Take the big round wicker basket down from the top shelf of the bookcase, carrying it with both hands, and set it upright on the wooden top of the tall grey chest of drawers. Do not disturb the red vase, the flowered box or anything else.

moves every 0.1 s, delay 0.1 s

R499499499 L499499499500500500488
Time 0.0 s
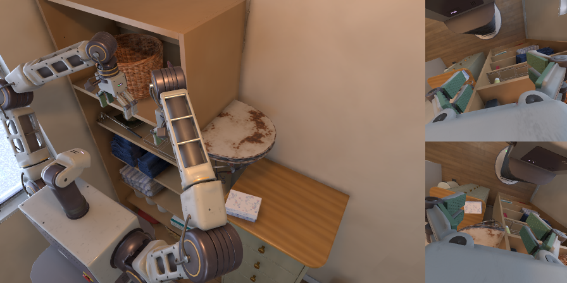C544 R474648395500600501416500554112e501637310 L419649444499600499416500554112e328633444

R499503496502504503500 L498499502500502497500e498505507
R501509490506510507495 L497500506501505494477e492512517
R504513484509515509500 L496500509501508491500e488516520
R507514480510516510500 L495498511500509490482
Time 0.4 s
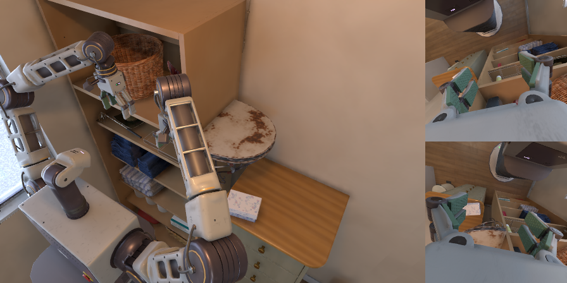C544 R475651393494600507422491562107e503641306 L418649446505600500419504559086e326636447

R508515478511515510500 L494498512500510490500
R508516478511515510500 L493498514501511490500
R507516481510514510495 L492498516502511491488
R505516485510513510500 L491498517501512491500
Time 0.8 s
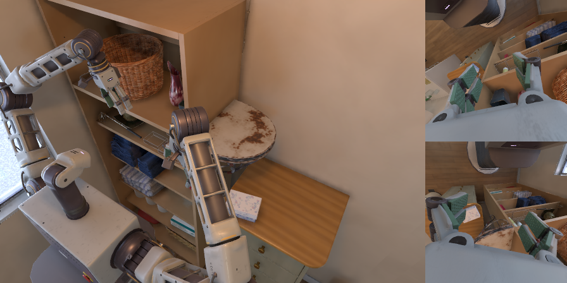C544 R479659384482595527442468575105e513658291 L416649453521598499431516571072e318643454

R503515489510513511500 L490497518501512491483
R501513493510513512500 L489497519502512491500
R500510496510513512495 L488497519502512491483
R500507498510513512500 L487497518501513492500
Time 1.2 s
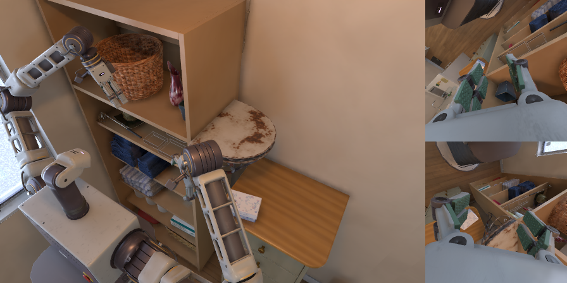C544 R481666380473585546466447578100e523681284 L412648461534594496448522583047e312651459

R501504500510512514500 L487496518502512493484
R502502503509510515500 L487496518502511493500
R504501506509509516495 L487496517502511493483
R505501508509507517500 L487497517501510493500
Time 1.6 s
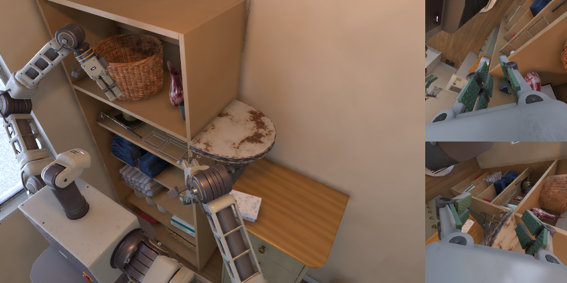C544 R482668381465569563493431572095e530704288 L407647469543590491467525591023e306659463

R506502509510504517500 L487497516501509493483
R507503512510501517500e500548515 L488497515501507493500
R506503514510499516500e497545515 L488497513501505493500
R504504514510497514500e494541514 L488498511501504494500
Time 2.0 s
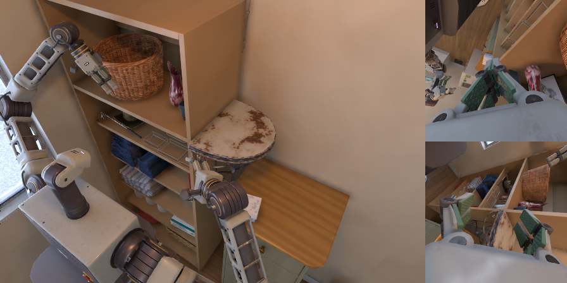C544 R486669386452547574517422561092e532726295 L402646477551585486482527595000e302665465

R502505514510496513497 L489498509501503495500e497515507
R501505517511494513500 L489498510501501495500e501520513
R499505521512492514500 L488499512500500494500e501524514
R496504523513490514500 L486498513500500494500e499523511
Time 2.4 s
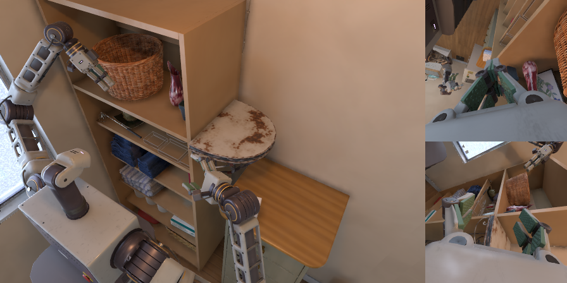C544 R487672394439523575529418549089e529744302 L398646482558580485487527596000e300672468

R493502523513489513500 L485499513500499494500e498522508
R490498522512489512500 L485498511500498494500e497520506
R487495521510489512500 L485498510500497494500e497518505
R484492520508489511500 L485498510501497494500e496519504
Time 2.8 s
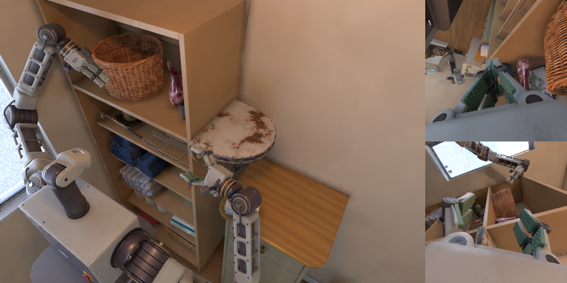C544 R484672405424496565538417540089e524758310 L392646488565574487488528595000e299682472

R483490520506488510500 L485499510501497494500e496518503
R482487521502487509500 L485499510501497494500e496517502
R480484521499487507500 L486499510501497495500e498517503
R478483521497488506500e510489541 L486499510501497495500e499517503
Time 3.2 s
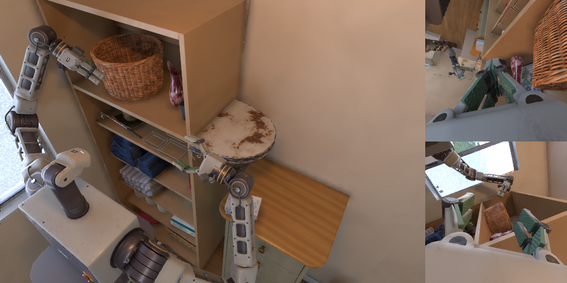C544 R477668414415481548542420543089e525760324 L385646493573568491486528595000e296690472

R477482521494489505500e509485541 L486499510501497494500e498517502
R476482521490490503500e510479538 L485500509501496494500e499518502
R475480521488492502500e511473535 L485499509501495495500e500516502
R474481521486494502500 L485499509501496495500e500516502
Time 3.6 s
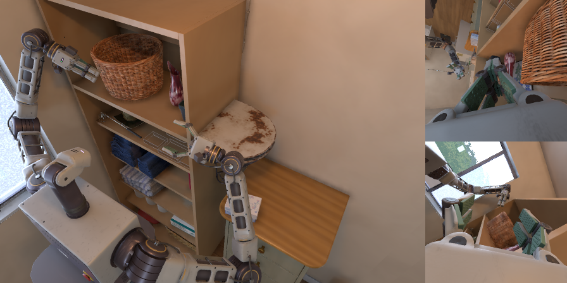C544 R466660425409480535538428558089e530753342 L379646498579562496483528594000e295698473

R474481521484496501500 L486498509502496495500e502515503
R474481521482499500500 L487498509502495496500e501514502
R474483522481502499500e504467528 L487500509501495496500e501514502
R475483523480504499500e502467528 L487499509501495495500e502515502
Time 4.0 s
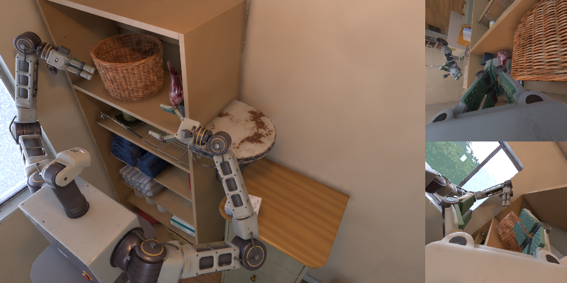C544 R453653436407488534535446577089e534738355 L372646503583556503478527594000e294705473

R475484524480506500500e502464523 L486500511502494495500e502515502
R478484524480509500500e500464521 L486499511502494495500e503515500
R481484524481511500500e499461517 L487499509501494495500e502514501
R484486525482513500500 L487500509501494495500e501513500
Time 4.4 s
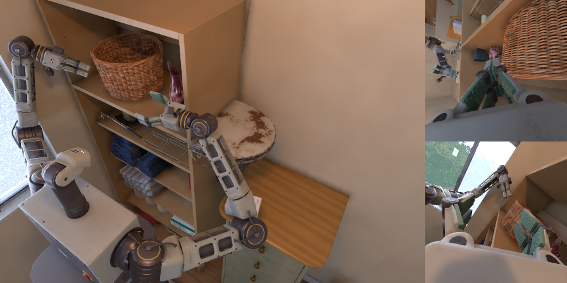C544 R442646448410500544542471586089e534723366 L366647509587548512472527592000e294711473

R487487527483514500500 L487500509502494495500e500513499
R489487528484516500500 L487500509502494495500e498514497
R491488529486517500500 L486500509501493494500e500515498
R493488531487518500500 L486501509501493494500e502516499
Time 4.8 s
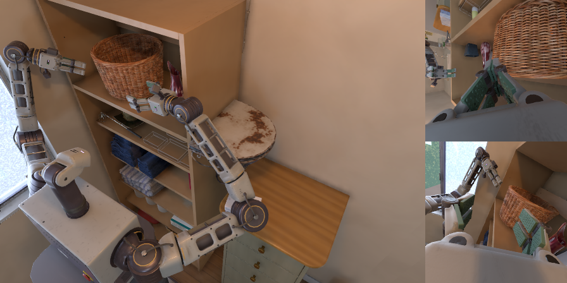C544 R435642461421514559559492580089e533702371 L360648514589541521466528590000e293717472

R495488532488519500500 L487501509501493494500
R496487532490521500500 L486501509501492494500
R496487533492522500500 L486502508500492494500
R497487532493522499500 L485502508500492494500
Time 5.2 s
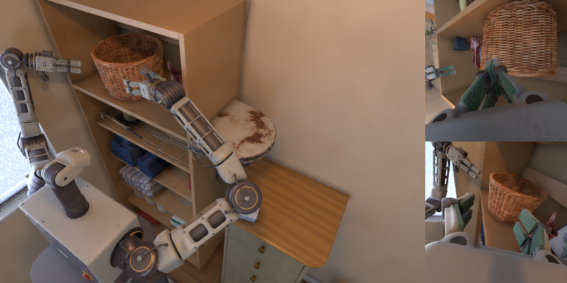C544 R431638477440526576579504561089e527682374 L353649519589531532458531586000e294725472

R497488532494522499500 L485503507500492494500
R497489532495522499500 L485503507499491494500
R497490530496522498500 L485503507499491494500
R498491528497522497500 L485504505499491494500
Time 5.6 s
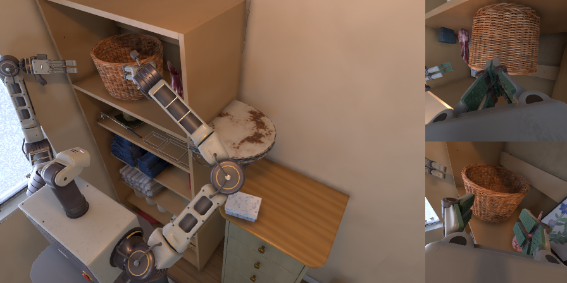C544 R428634492466535587594507533089e514665380 L346651524587523544451536579000e297733471

R498492526497523497500 L485504504499491494500
R498493523498523498500 L486504504498492495500
R498494521500523497500 L487504503498492495500
R500495517501523497500 L489503502499493496500
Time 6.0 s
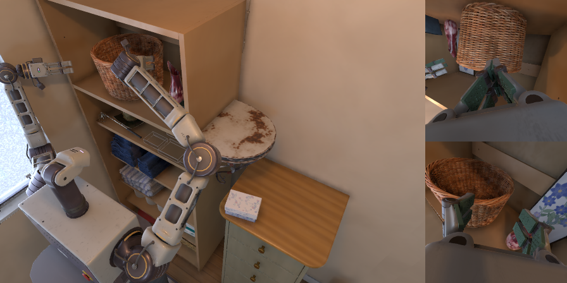C544 R426633505498540591600503501089e495652386 L339654527582517554444542571000e299739470

R502495513501522498500 L490502502499494497500
R502495507501515499500 L494501500499496498500
R502496501501507499500 L499499498500499499500
hold
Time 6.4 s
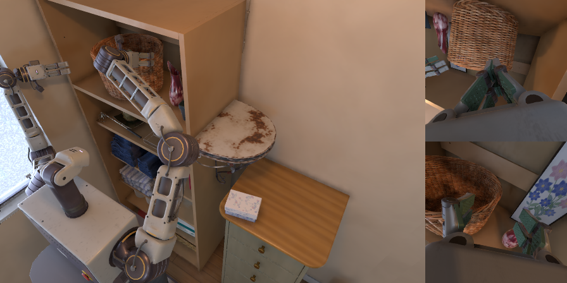C544 R425633512523540589597499476089e478647391 L335655528579514560441546566000e300743469

hold
hold
hold
R499498497
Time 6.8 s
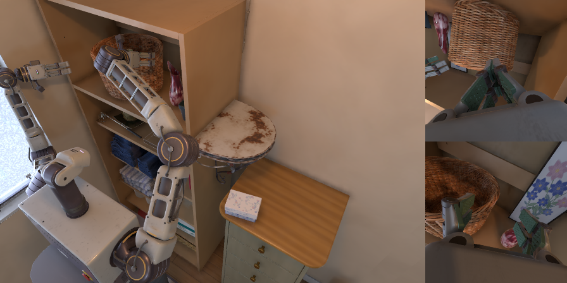C544 R426632511524539589597500475089e477647391 L336655528579514560441546567000e301743469

R499498496 L499497497
R500497495
hold
R501498497
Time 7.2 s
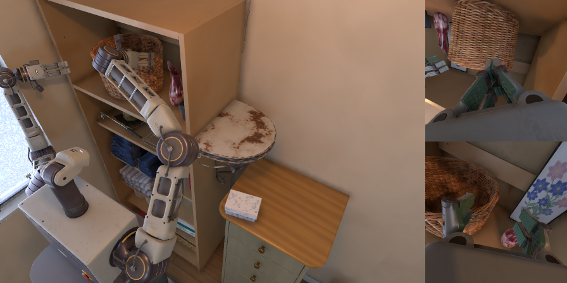C544 R426632511524539589597499475089e477646390 L336655528579514560441546567000e300743469

L501498497
R500499499500500501505
R501501505 L501498499
R502504512500499502500 L502499501
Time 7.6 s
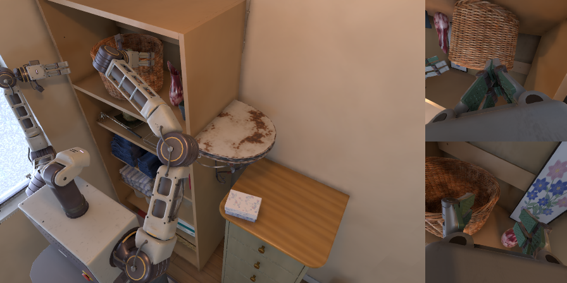C544 R426632511523540589597500475089e477646391 L336655527579514560441546567000e300743469

R503507519499498503500 L504499503
R503509524498497504500 L507500505499501501500
R504512528498497504500 L508500507
R504514529498497504500 L508499508499501501500
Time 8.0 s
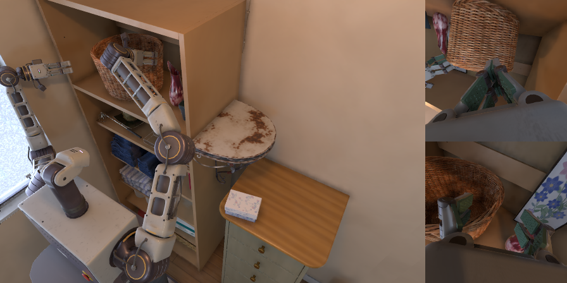C544 R427636521518543588597504478094e474650395 L338655530579515559441546567000e300743469

R503514527498497504500 L508499508
R503513523499498504500 L508499507499501500500
R502512518500498503500 L508500506e504499503
R503510514500498503500 L507499505500501500500
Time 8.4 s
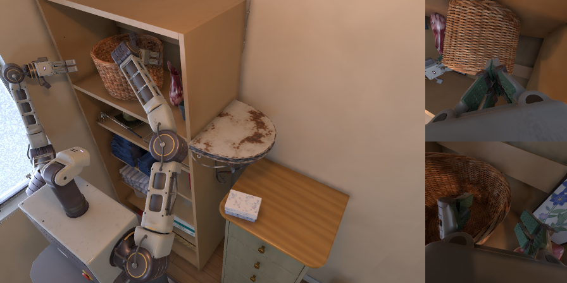C544 R428643534513547587598510481094e468657403 L341656535580517558442547567000e300741470

R502507510 L506499504
R502505506500499501500 L504499502
R500503502 L502499500500500501500
L501498498
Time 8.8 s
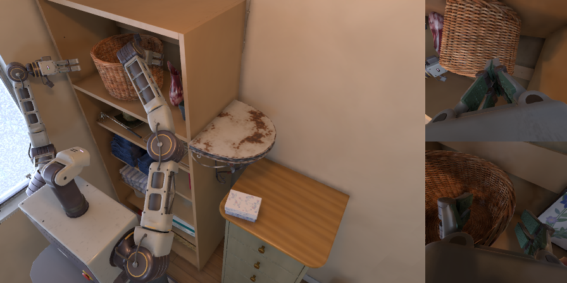C544 R429646539509548587598512483094e464661406 L343656537580517557442547567000e300741471

R501501499500500500500 L501498498500500500500
R501501498500500500460
R501501498500501499460
R501500498501501499460
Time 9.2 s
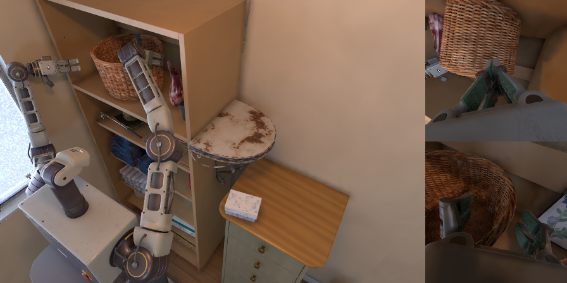C544 R429646540509549587598513483087e463661406 L344656537580517557442547567000e300740470

R502501498501500499460
R503502498501499499490
R501502498501499499490
R502500497502499499460
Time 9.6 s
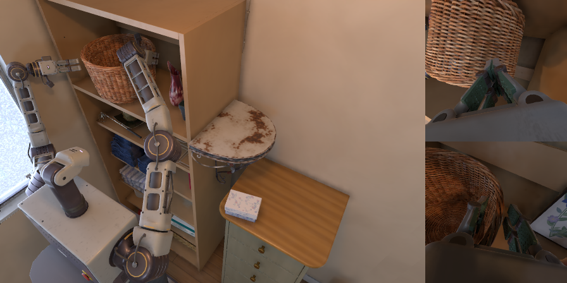C544 R429647540509550586598513482049e462661406 L344656537580517557442547567000e300740471

R501500497502499499460
R502500497501500499460
R502499497501500499477
hold
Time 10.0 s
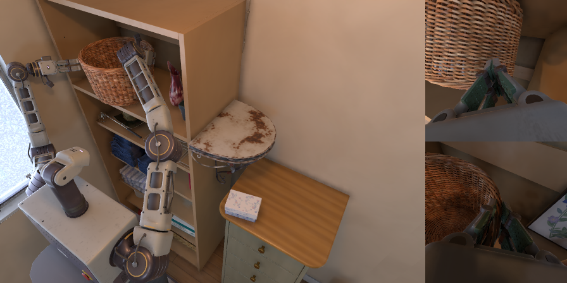C544 R428647540510549587598512482011e463661406 L343656537580517557442547567000e300740471

L501498498
R502499497
L506498498
R502500496 L511498499
L511498499
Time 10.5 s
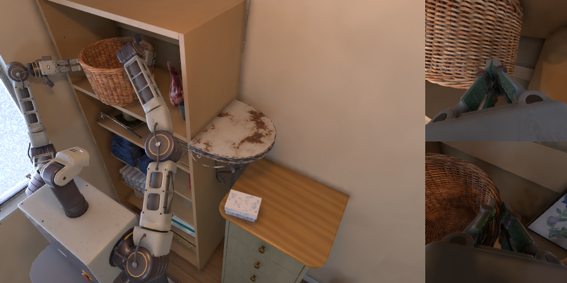C544 R428647540510549587598512482011e463661406 L344656537580517557442547567000e300740471

R502500496 L508498498
L504498498
hold
hold
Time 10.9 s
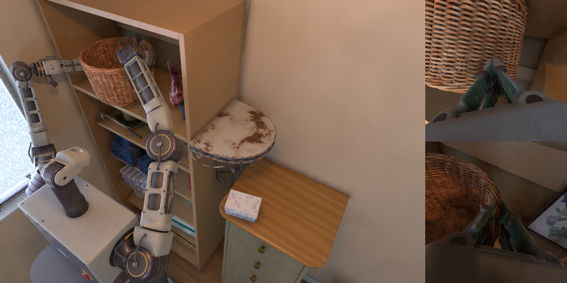C544 R429647540510549587598512482011e464661406 L348656538580518557442546567000e301740471

hold
hold
L502498497
hold
L502498497
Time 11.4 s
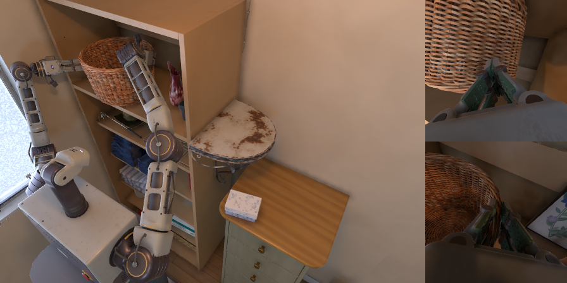C544 R429647540510549587598512482011e464661406 L348656538580517557442547567000e301740471

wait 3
R498500497 L503498498
R496501497 L505497498
R495501497 L507497498
R494501496
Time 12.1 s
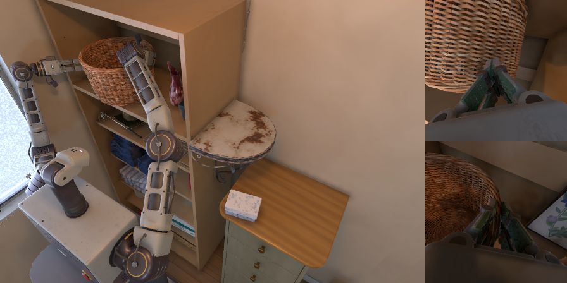C544 R429647540510549587598512482011e464661406 L348656538580517557442547567000e301740471

R493498494 L507496495500502500500
R492495492 L507494491
R492491488 L506490487501503500500
R492488484501499500500 L506488484502504500500
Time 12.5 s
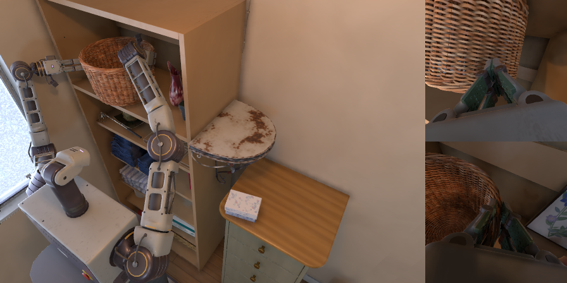C544 R430646539509549587598512482011e465661406 L349655537580517557443547567000e300740471

R492490480 L506490480502505500500
R492494477501499500500 L506494476503507500500
R493497474500498500500 L507496472504508499500
R494498472 L508498470504508499500
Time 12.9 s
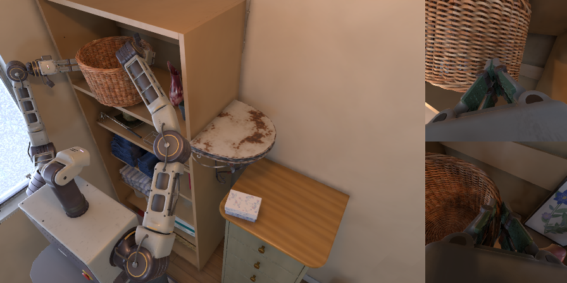C544 R429643532508548587598513484011e472658402 L348652530584515552447546571000e301739471

R493497469 L508497469504509500500
R493496468500499500500 L508495467504510500500
R494495467 L508495466504510500500
R494496467 L509496468504510501500
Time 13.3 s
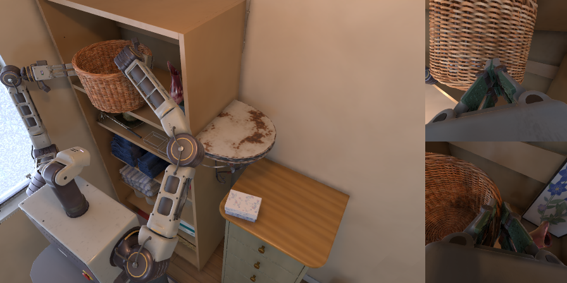C544 R430643521507549587598513485011e483655396 L349652517590511543457543579000e303743471

R495496467 L510497469504510501500
R496497467 L510498469504510501500
R497497467 L512498469504510501500
R498497467 L512498470503511501500
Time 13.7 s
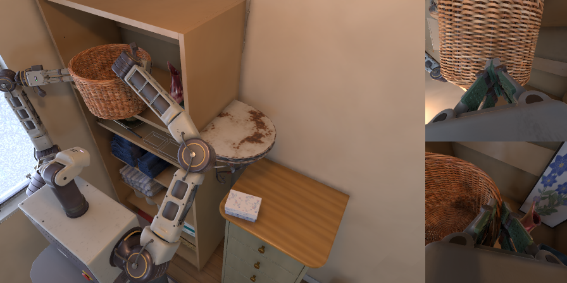C544 R432642508507549587598513485011e492653389 L350651504594508532468539586000e306744472

R499497467 L513498470503511501500
R500497468 L514498471504510501500
R501498468 L515498472504510501500
R501498468501500499500 L516499472503510501500
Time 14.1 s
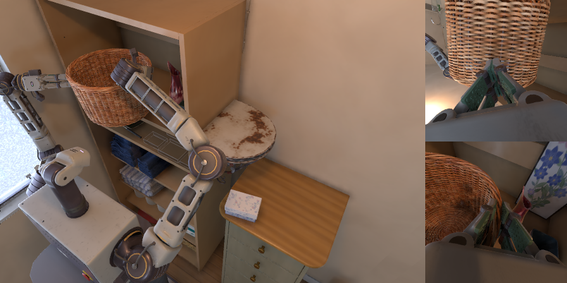C544 R435642495507549587598513485011e500652382 L353651493598506519480535591000e309745473

R502497468501501499500 L516499473503510501500
R503497468 L517498473503510502500
R504498468 L517498474503510502500
R505498469500501500500 L517499474503510502500
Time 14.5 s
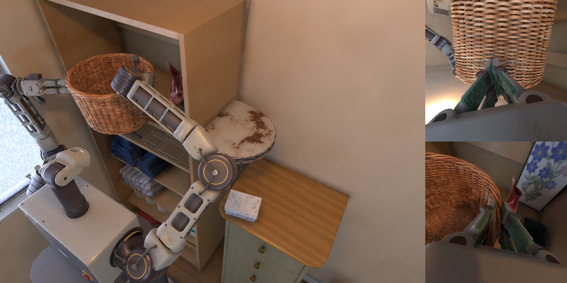C544 R439641483508548587598512484011e508653374 L357651482600506506492532595000e312746474

R506498469 L517499474503510502500
R507498469 L517499474502509502500
R507497469501501500500 L517499475502509502500
R508497469 L516499475502509502500
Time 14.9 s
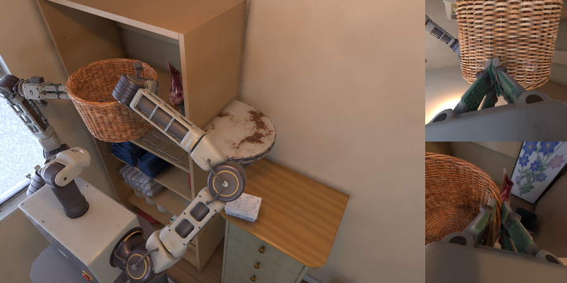C544 R445642471510549587598512482011e514654366 L362651472600507494504528596000e315746476

R509497470500501500500 L516499475502508502500
R510497470 L516498475502508502500
R510497470501501500500 L515498476502508502500
R510497470 L515499476502507502500
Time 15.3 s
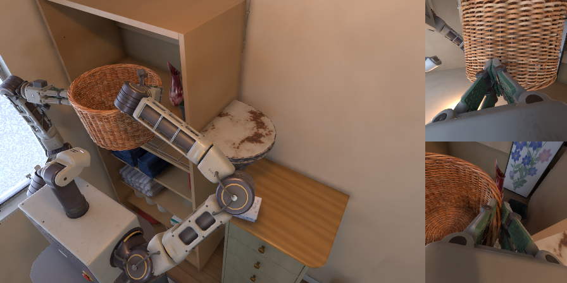C544 R450642459512549586597512480011e520656358 L367651463598509482515526595000e317745477

R511497471501501500500 L514499477501507502500
R510497473 L513498479501506502500
R509496476 L512498481501505502500
R507497479500500501500 L511498483501504501500
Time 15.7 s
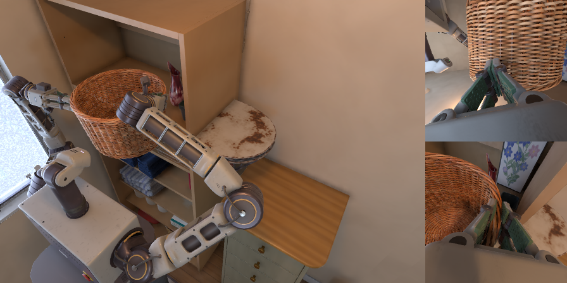C544 R456642448515548586597512477011e524658350 L372651454596512473523525594000e318743479

R505497483 L509498486501503501500
R503497486501500501500 L508498489501503501500
R501497489 L508498491
R499498491 L507498492500502500500
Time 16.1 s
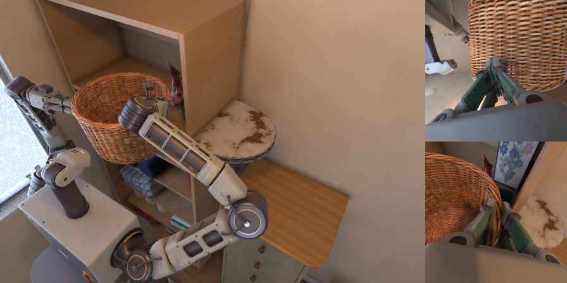C544 R459642441515549586596512476011e527660345 L376651449594514468528524593000e319741480

R498498493 L506499494
R497497496501500500500 L505499496
R496497497 L504499497500500501500
hold
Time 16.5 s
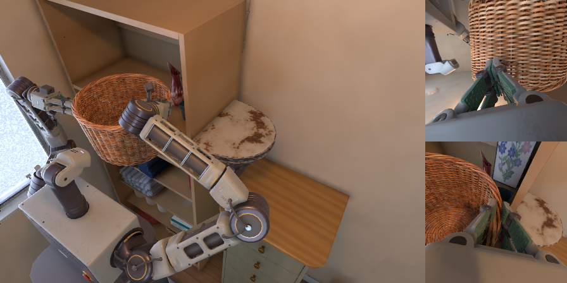C544 R460642440516549586596512476011e527660344 L377651447593514467529524593000e320742480

hold
R498497493 L507498493500501501500
R501497487 L511498488501502501500
R504498481 L514499484501503502500
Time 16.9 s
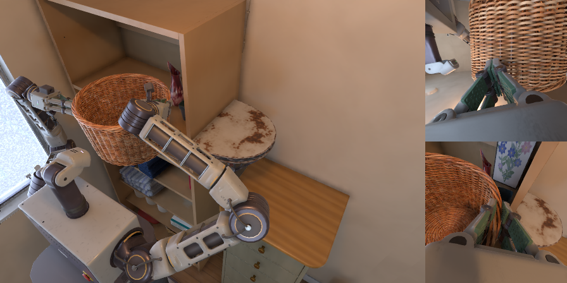C544 R460642439516549586596512476011e527661343 L377651447593514467529525592000e320741480

R507498476501501501500 L517499480501504502500
R510498472501501501500 L518498477501505503500
R512498469501501500500 L520499475501506503500
R516498466501501501500 L522500472501506503500
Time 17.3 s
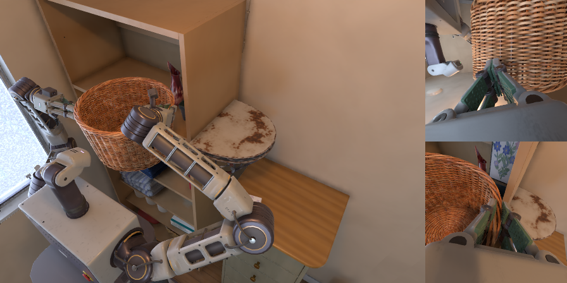C544 R465642430518548586596512474011e530664336 L382651440591517462534524591000e320738481

R519498463500502501500 L524500470501506504500
R523498462500502501500 L526500470501505504500
R525499462501502501500 L527501470501505503500
R527500462501502501500 L528501471501505503500
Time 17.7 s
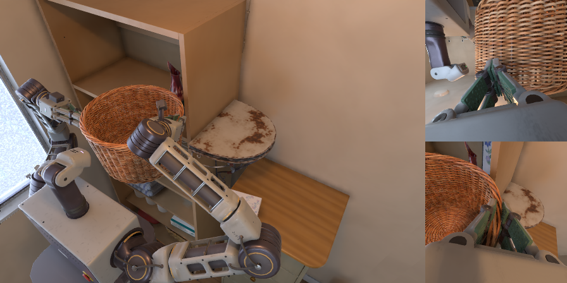C544 R475642416521549585595511470011e533671324 L391651429586522455540525588000e322732484

R529500463501502501500 L529501473501504503500
R531500465501502502500 L530502475500503502500
R530500467501502502500 L531502476500503502500
R529501469501502502500 L534503476500503502500
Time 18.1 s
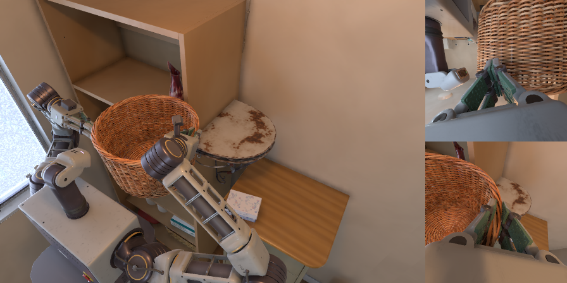C544 R488643401524548584594510467011e535682309 L404653417582526450544526586000e327723487

R527503471501503502500 L537503476500502501500
R526505473 L539504476
R527505474501502502500 L538506477499501500500
R529506475 L538508477
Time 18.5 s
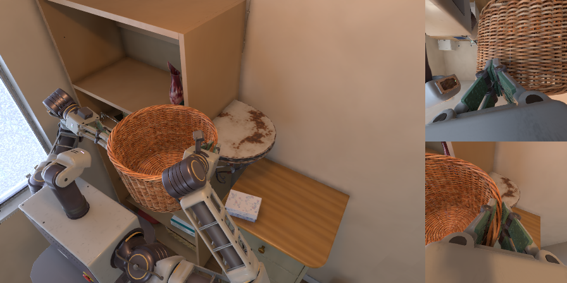C544 R503645388526549583593510465011e532695294 L420655407580528447546527585000e337714490

R530506477501501502500 L537508478500501500500
R532507478 L537509480499501500500
R533508480 L536510482
R534509482 L536510483499500499500
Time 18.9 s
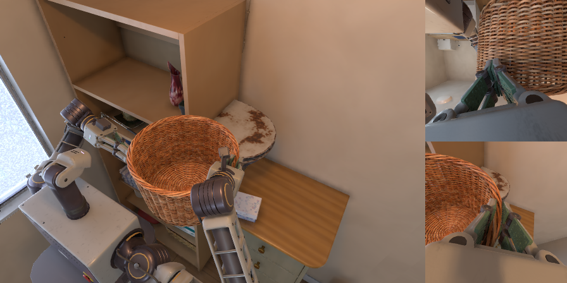C544 R519649378527549583593510464011e525705281 L436659398579528446547528584000e349709491

R536510483 L535511484499499498500
R536511485501500502500 L534513485499499498500
R537511486501499502500 L534513487499499498500
R536512489 L535513488499499498500
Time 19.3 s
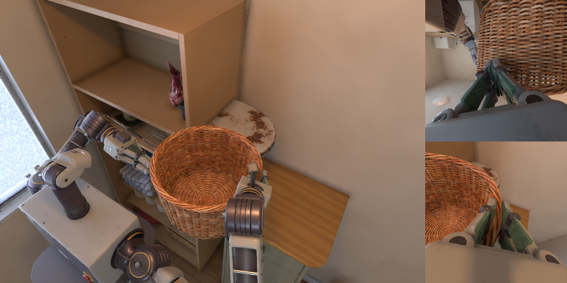C544 R537655372527549583593510464011e518712271 L453665391580526446547528584000e360707490

R534514492501499502500 L538514488499499498500
R532515495 L541515489499498498500
R531516498501499502500 L541515491498497498500
R531516500501499502500 L539516493498497498500
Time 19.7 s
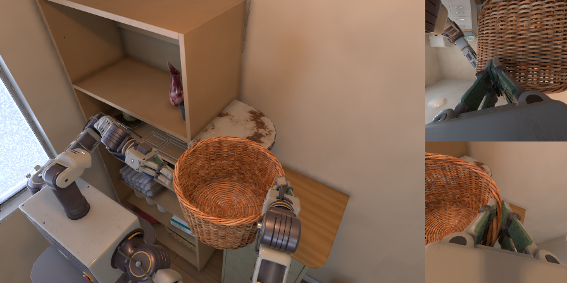C544 R554662368525549584594510467011e513715267 L471672385582522447547528584000e372708487

R532516501501498502500 L538517494498498498500
R533516503501498502500 L537518495498498498500
R534516504500498502500 L536519497499497498500
R535517504500497502500 L535519498498497498500
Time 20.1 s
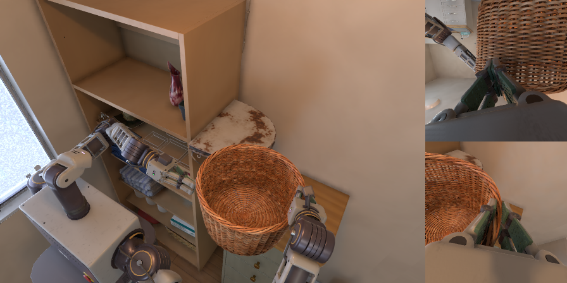C544 R571671368522548585595511470011e513715267 L487680383585518450544529585000e382713483

R535517505501497502500 L533518498498497498500
R535517506501497502500 L532518499498496498500
R534517507501497501500 L532519500498496498500
R531518509501497502500 L534520500498497499500
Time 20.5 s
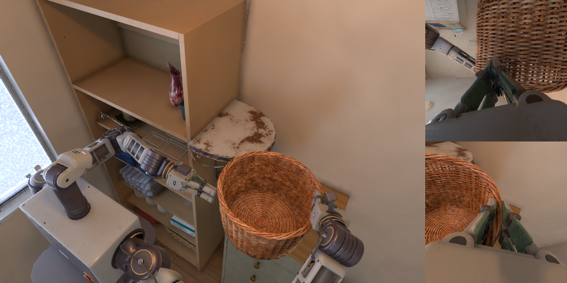C544 R588680371518549585596510474011e516713270 L503689382588514454541530586000e391720478

R528519510501498502500 L536519501497496499500
R525519512501498502500 L537520502497496499500
R525520513500497502500 L536522503497496499500
R525520515500497502500 L534523505497495499500
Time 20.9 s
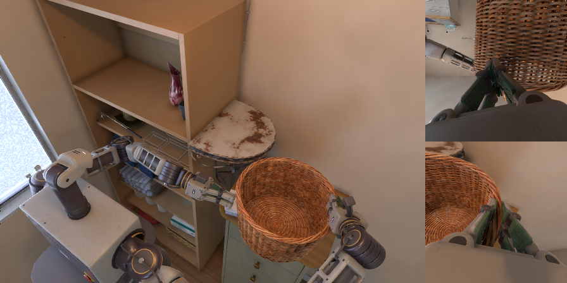C544 R604690375514548586597511479011e522710276 L519699382590511458537532587000e399729471

R525522515500497502500 L532525507496495500500
R525522515501497501500 L530526508496496501500
R524523516 L528527510496496501500
R523524517500498502500 L526527512495495501500
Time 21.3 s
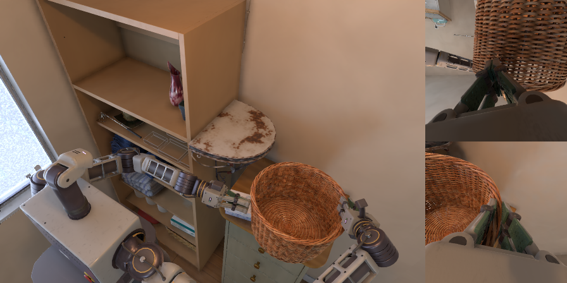C544 R618701381510548587598510482011e528707285 L533711384593507464532536588000e403739463

R523526517500498502500 L523528514495495502500
R522526517 L521529516495495502500
R521526518 L519529517495495501500
R517525518 L517528518495495501500
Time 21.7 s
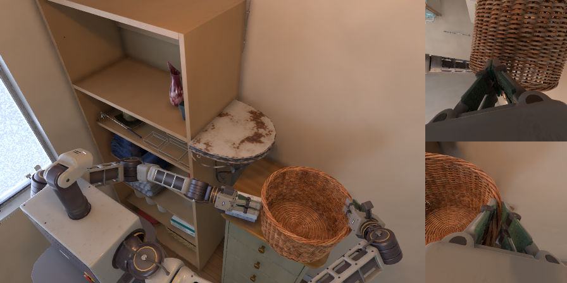C544 R630714389508548587598510485011e535706296 L544724390595507470524543587000e405748456

R511523517 L518525518495496501500
R506520515500501503500 L517521516496497501500
R502517513500501503500 L515518515497497501500
R499513512 L512514512497497501500
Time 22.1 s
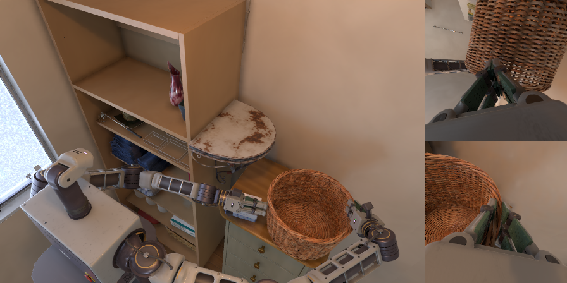C544 R638727396509548587598510484011e538707307 L553736398597506475519549585000e405753450

R498509512500500502500 L509511509497497501500
R497505510 L507507507
R496504508 L506507506499499502500
L505505505
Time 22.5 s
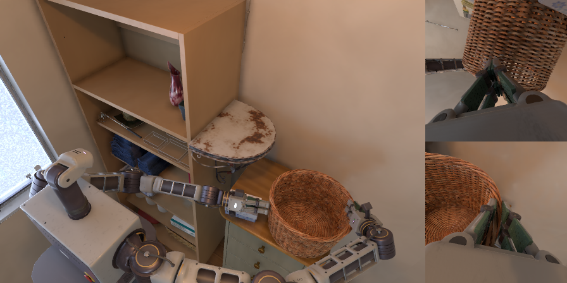C544 R641732400510548587598511483011e540708313 L556742403598505479516552584000e405757447

L505504503
hold
R495503505500499502500
hold
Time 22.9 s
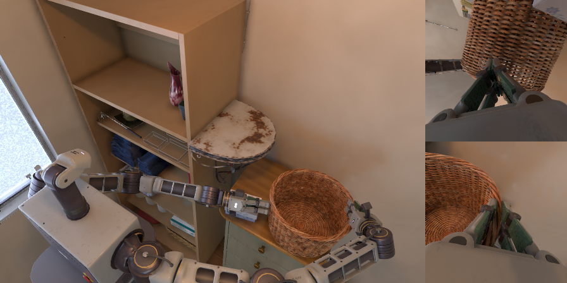C544 R641732400511548587598511482011e540708314 L556743403598505479515553584000e406757446

R494503505
hold
hold
R494503506 L503499502499500502500
R495502508500500502500 L504498505498499502500
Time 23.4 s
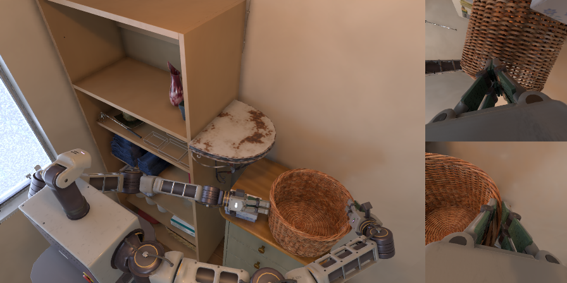C544 R642732400511548587598511482011e540708314 L557743404598505479515553584000e406757446

R495501510500501502500 L505497510496498501500
R496501512500502502500 L506496514495497500500
R496501513500502501500 L506496516494496500500
R496501513500501501500 L506497515494496501500
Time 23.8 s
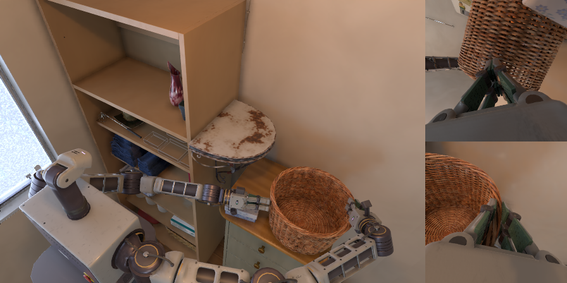C544 R643732402514548587597511479011e540708314 L558743408598504482512557581000e406758446

R495501511500501501500 L505497511495497501500
R494501509500500501500 L504497508
L503497503499499500500
hold
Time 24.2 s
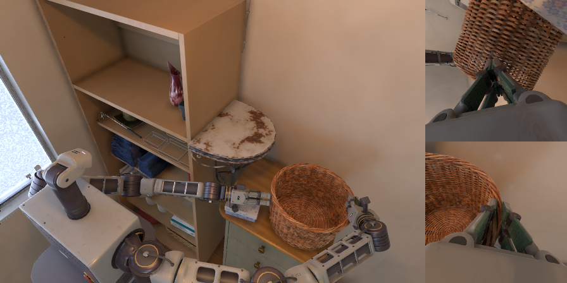C544 R643732405517548586596511475011e540708315 L559743414599503486509563577000e406760444

L502498499
hold
hold
R493500505 L499497500
R493500505500498501540 L495497501
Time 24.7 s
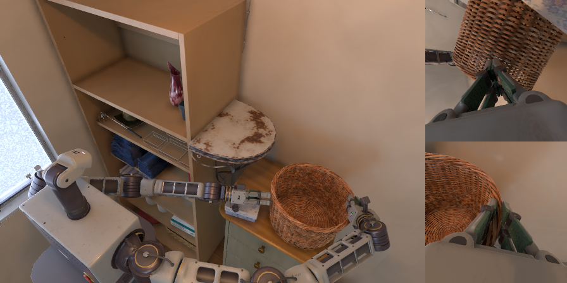C544 R643732406517548586596511475011e540708315 L560743414599502487508563577000e405761442

R493500504500499501540 L495497501
R495498502500499501540
R496497499500500501532
hold
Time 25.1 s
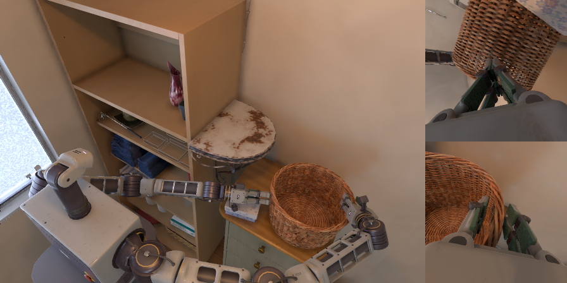C544 R643733407515548586596512476049e541708315 L559743415599503487508563577000e405761443

R497496499500500500500
L497497499500500500540
R497492497 L494497500500500500540
R496485492 L490497499500500500540e497504499
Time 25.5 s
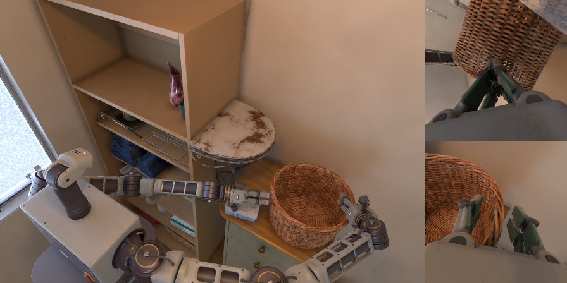C544 R642732407515548586596513476061e541708315 L558742414599503487508563577000e404761444

R494475485 L483496498500500500540e492510498
R493468478 L476494497500500500536e488514498
R492465471 L471493496e484517498
R491466466 L468493495e482518496
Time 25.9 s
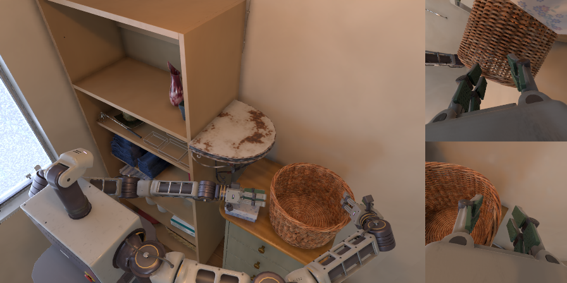C544 R641723401515548586596512476062e539706310 L552742414599504487508563577062e400766443

R491471466 L469494496e482517495
R492476469 L473494496e485514495
R494483476 L479495497e489510495
R495489484 L486496499e493506496
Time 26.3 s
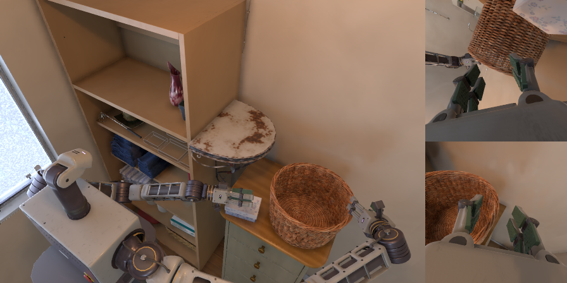C544 R638711386516548586596512476061e536705301 L539739412599504487508563577062e391774441

R496493492 L492497499e498502498
hold
hold
hold
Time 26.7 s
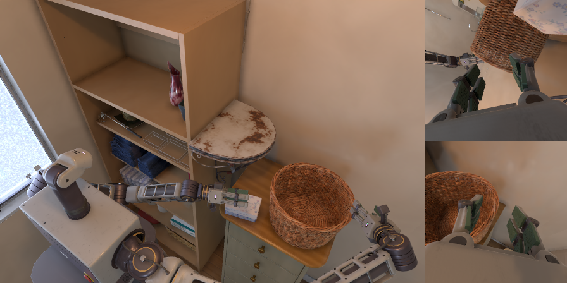C544 R638708381515548586596512476061e535704299 L536739411599504487508563577062e388776440

hold
hold
L497498500
R496497501 L496498501
L496498501
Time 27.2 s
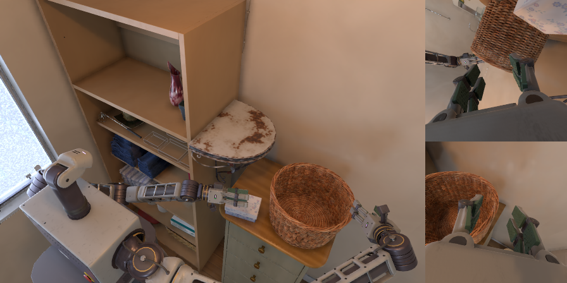C544 R638708381515548586596512476061e535704299 L535739411599504487508563577062e388776441

hold
hold
R497498499
hold
hold
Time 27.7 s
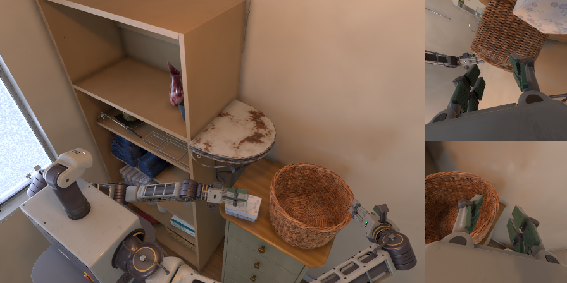C544 R637708382515548586596512476061e535704298 L535739412599504487508563577062e388776441

hold
hold
hold
hold
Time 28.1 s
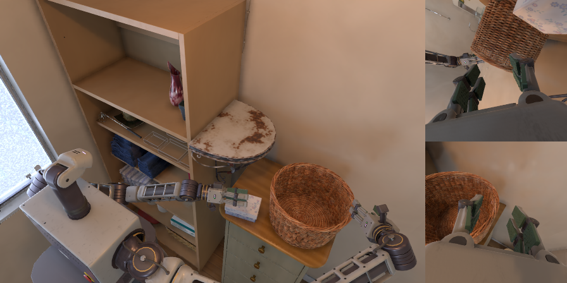C544 R637708382515548586596512476061e535704298 L535738412599504487508563577062e388776441

hold
hold
hold
hold
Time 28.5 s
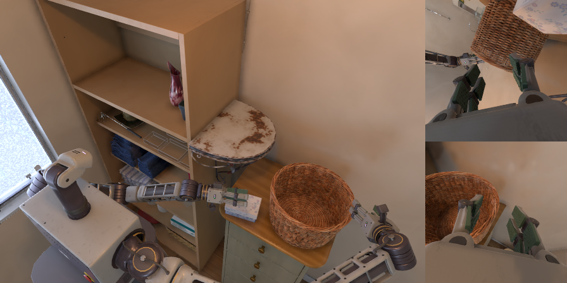C544 R637708382515548586596512476061e535704298 L535738412599504487508563577062e388776441

done
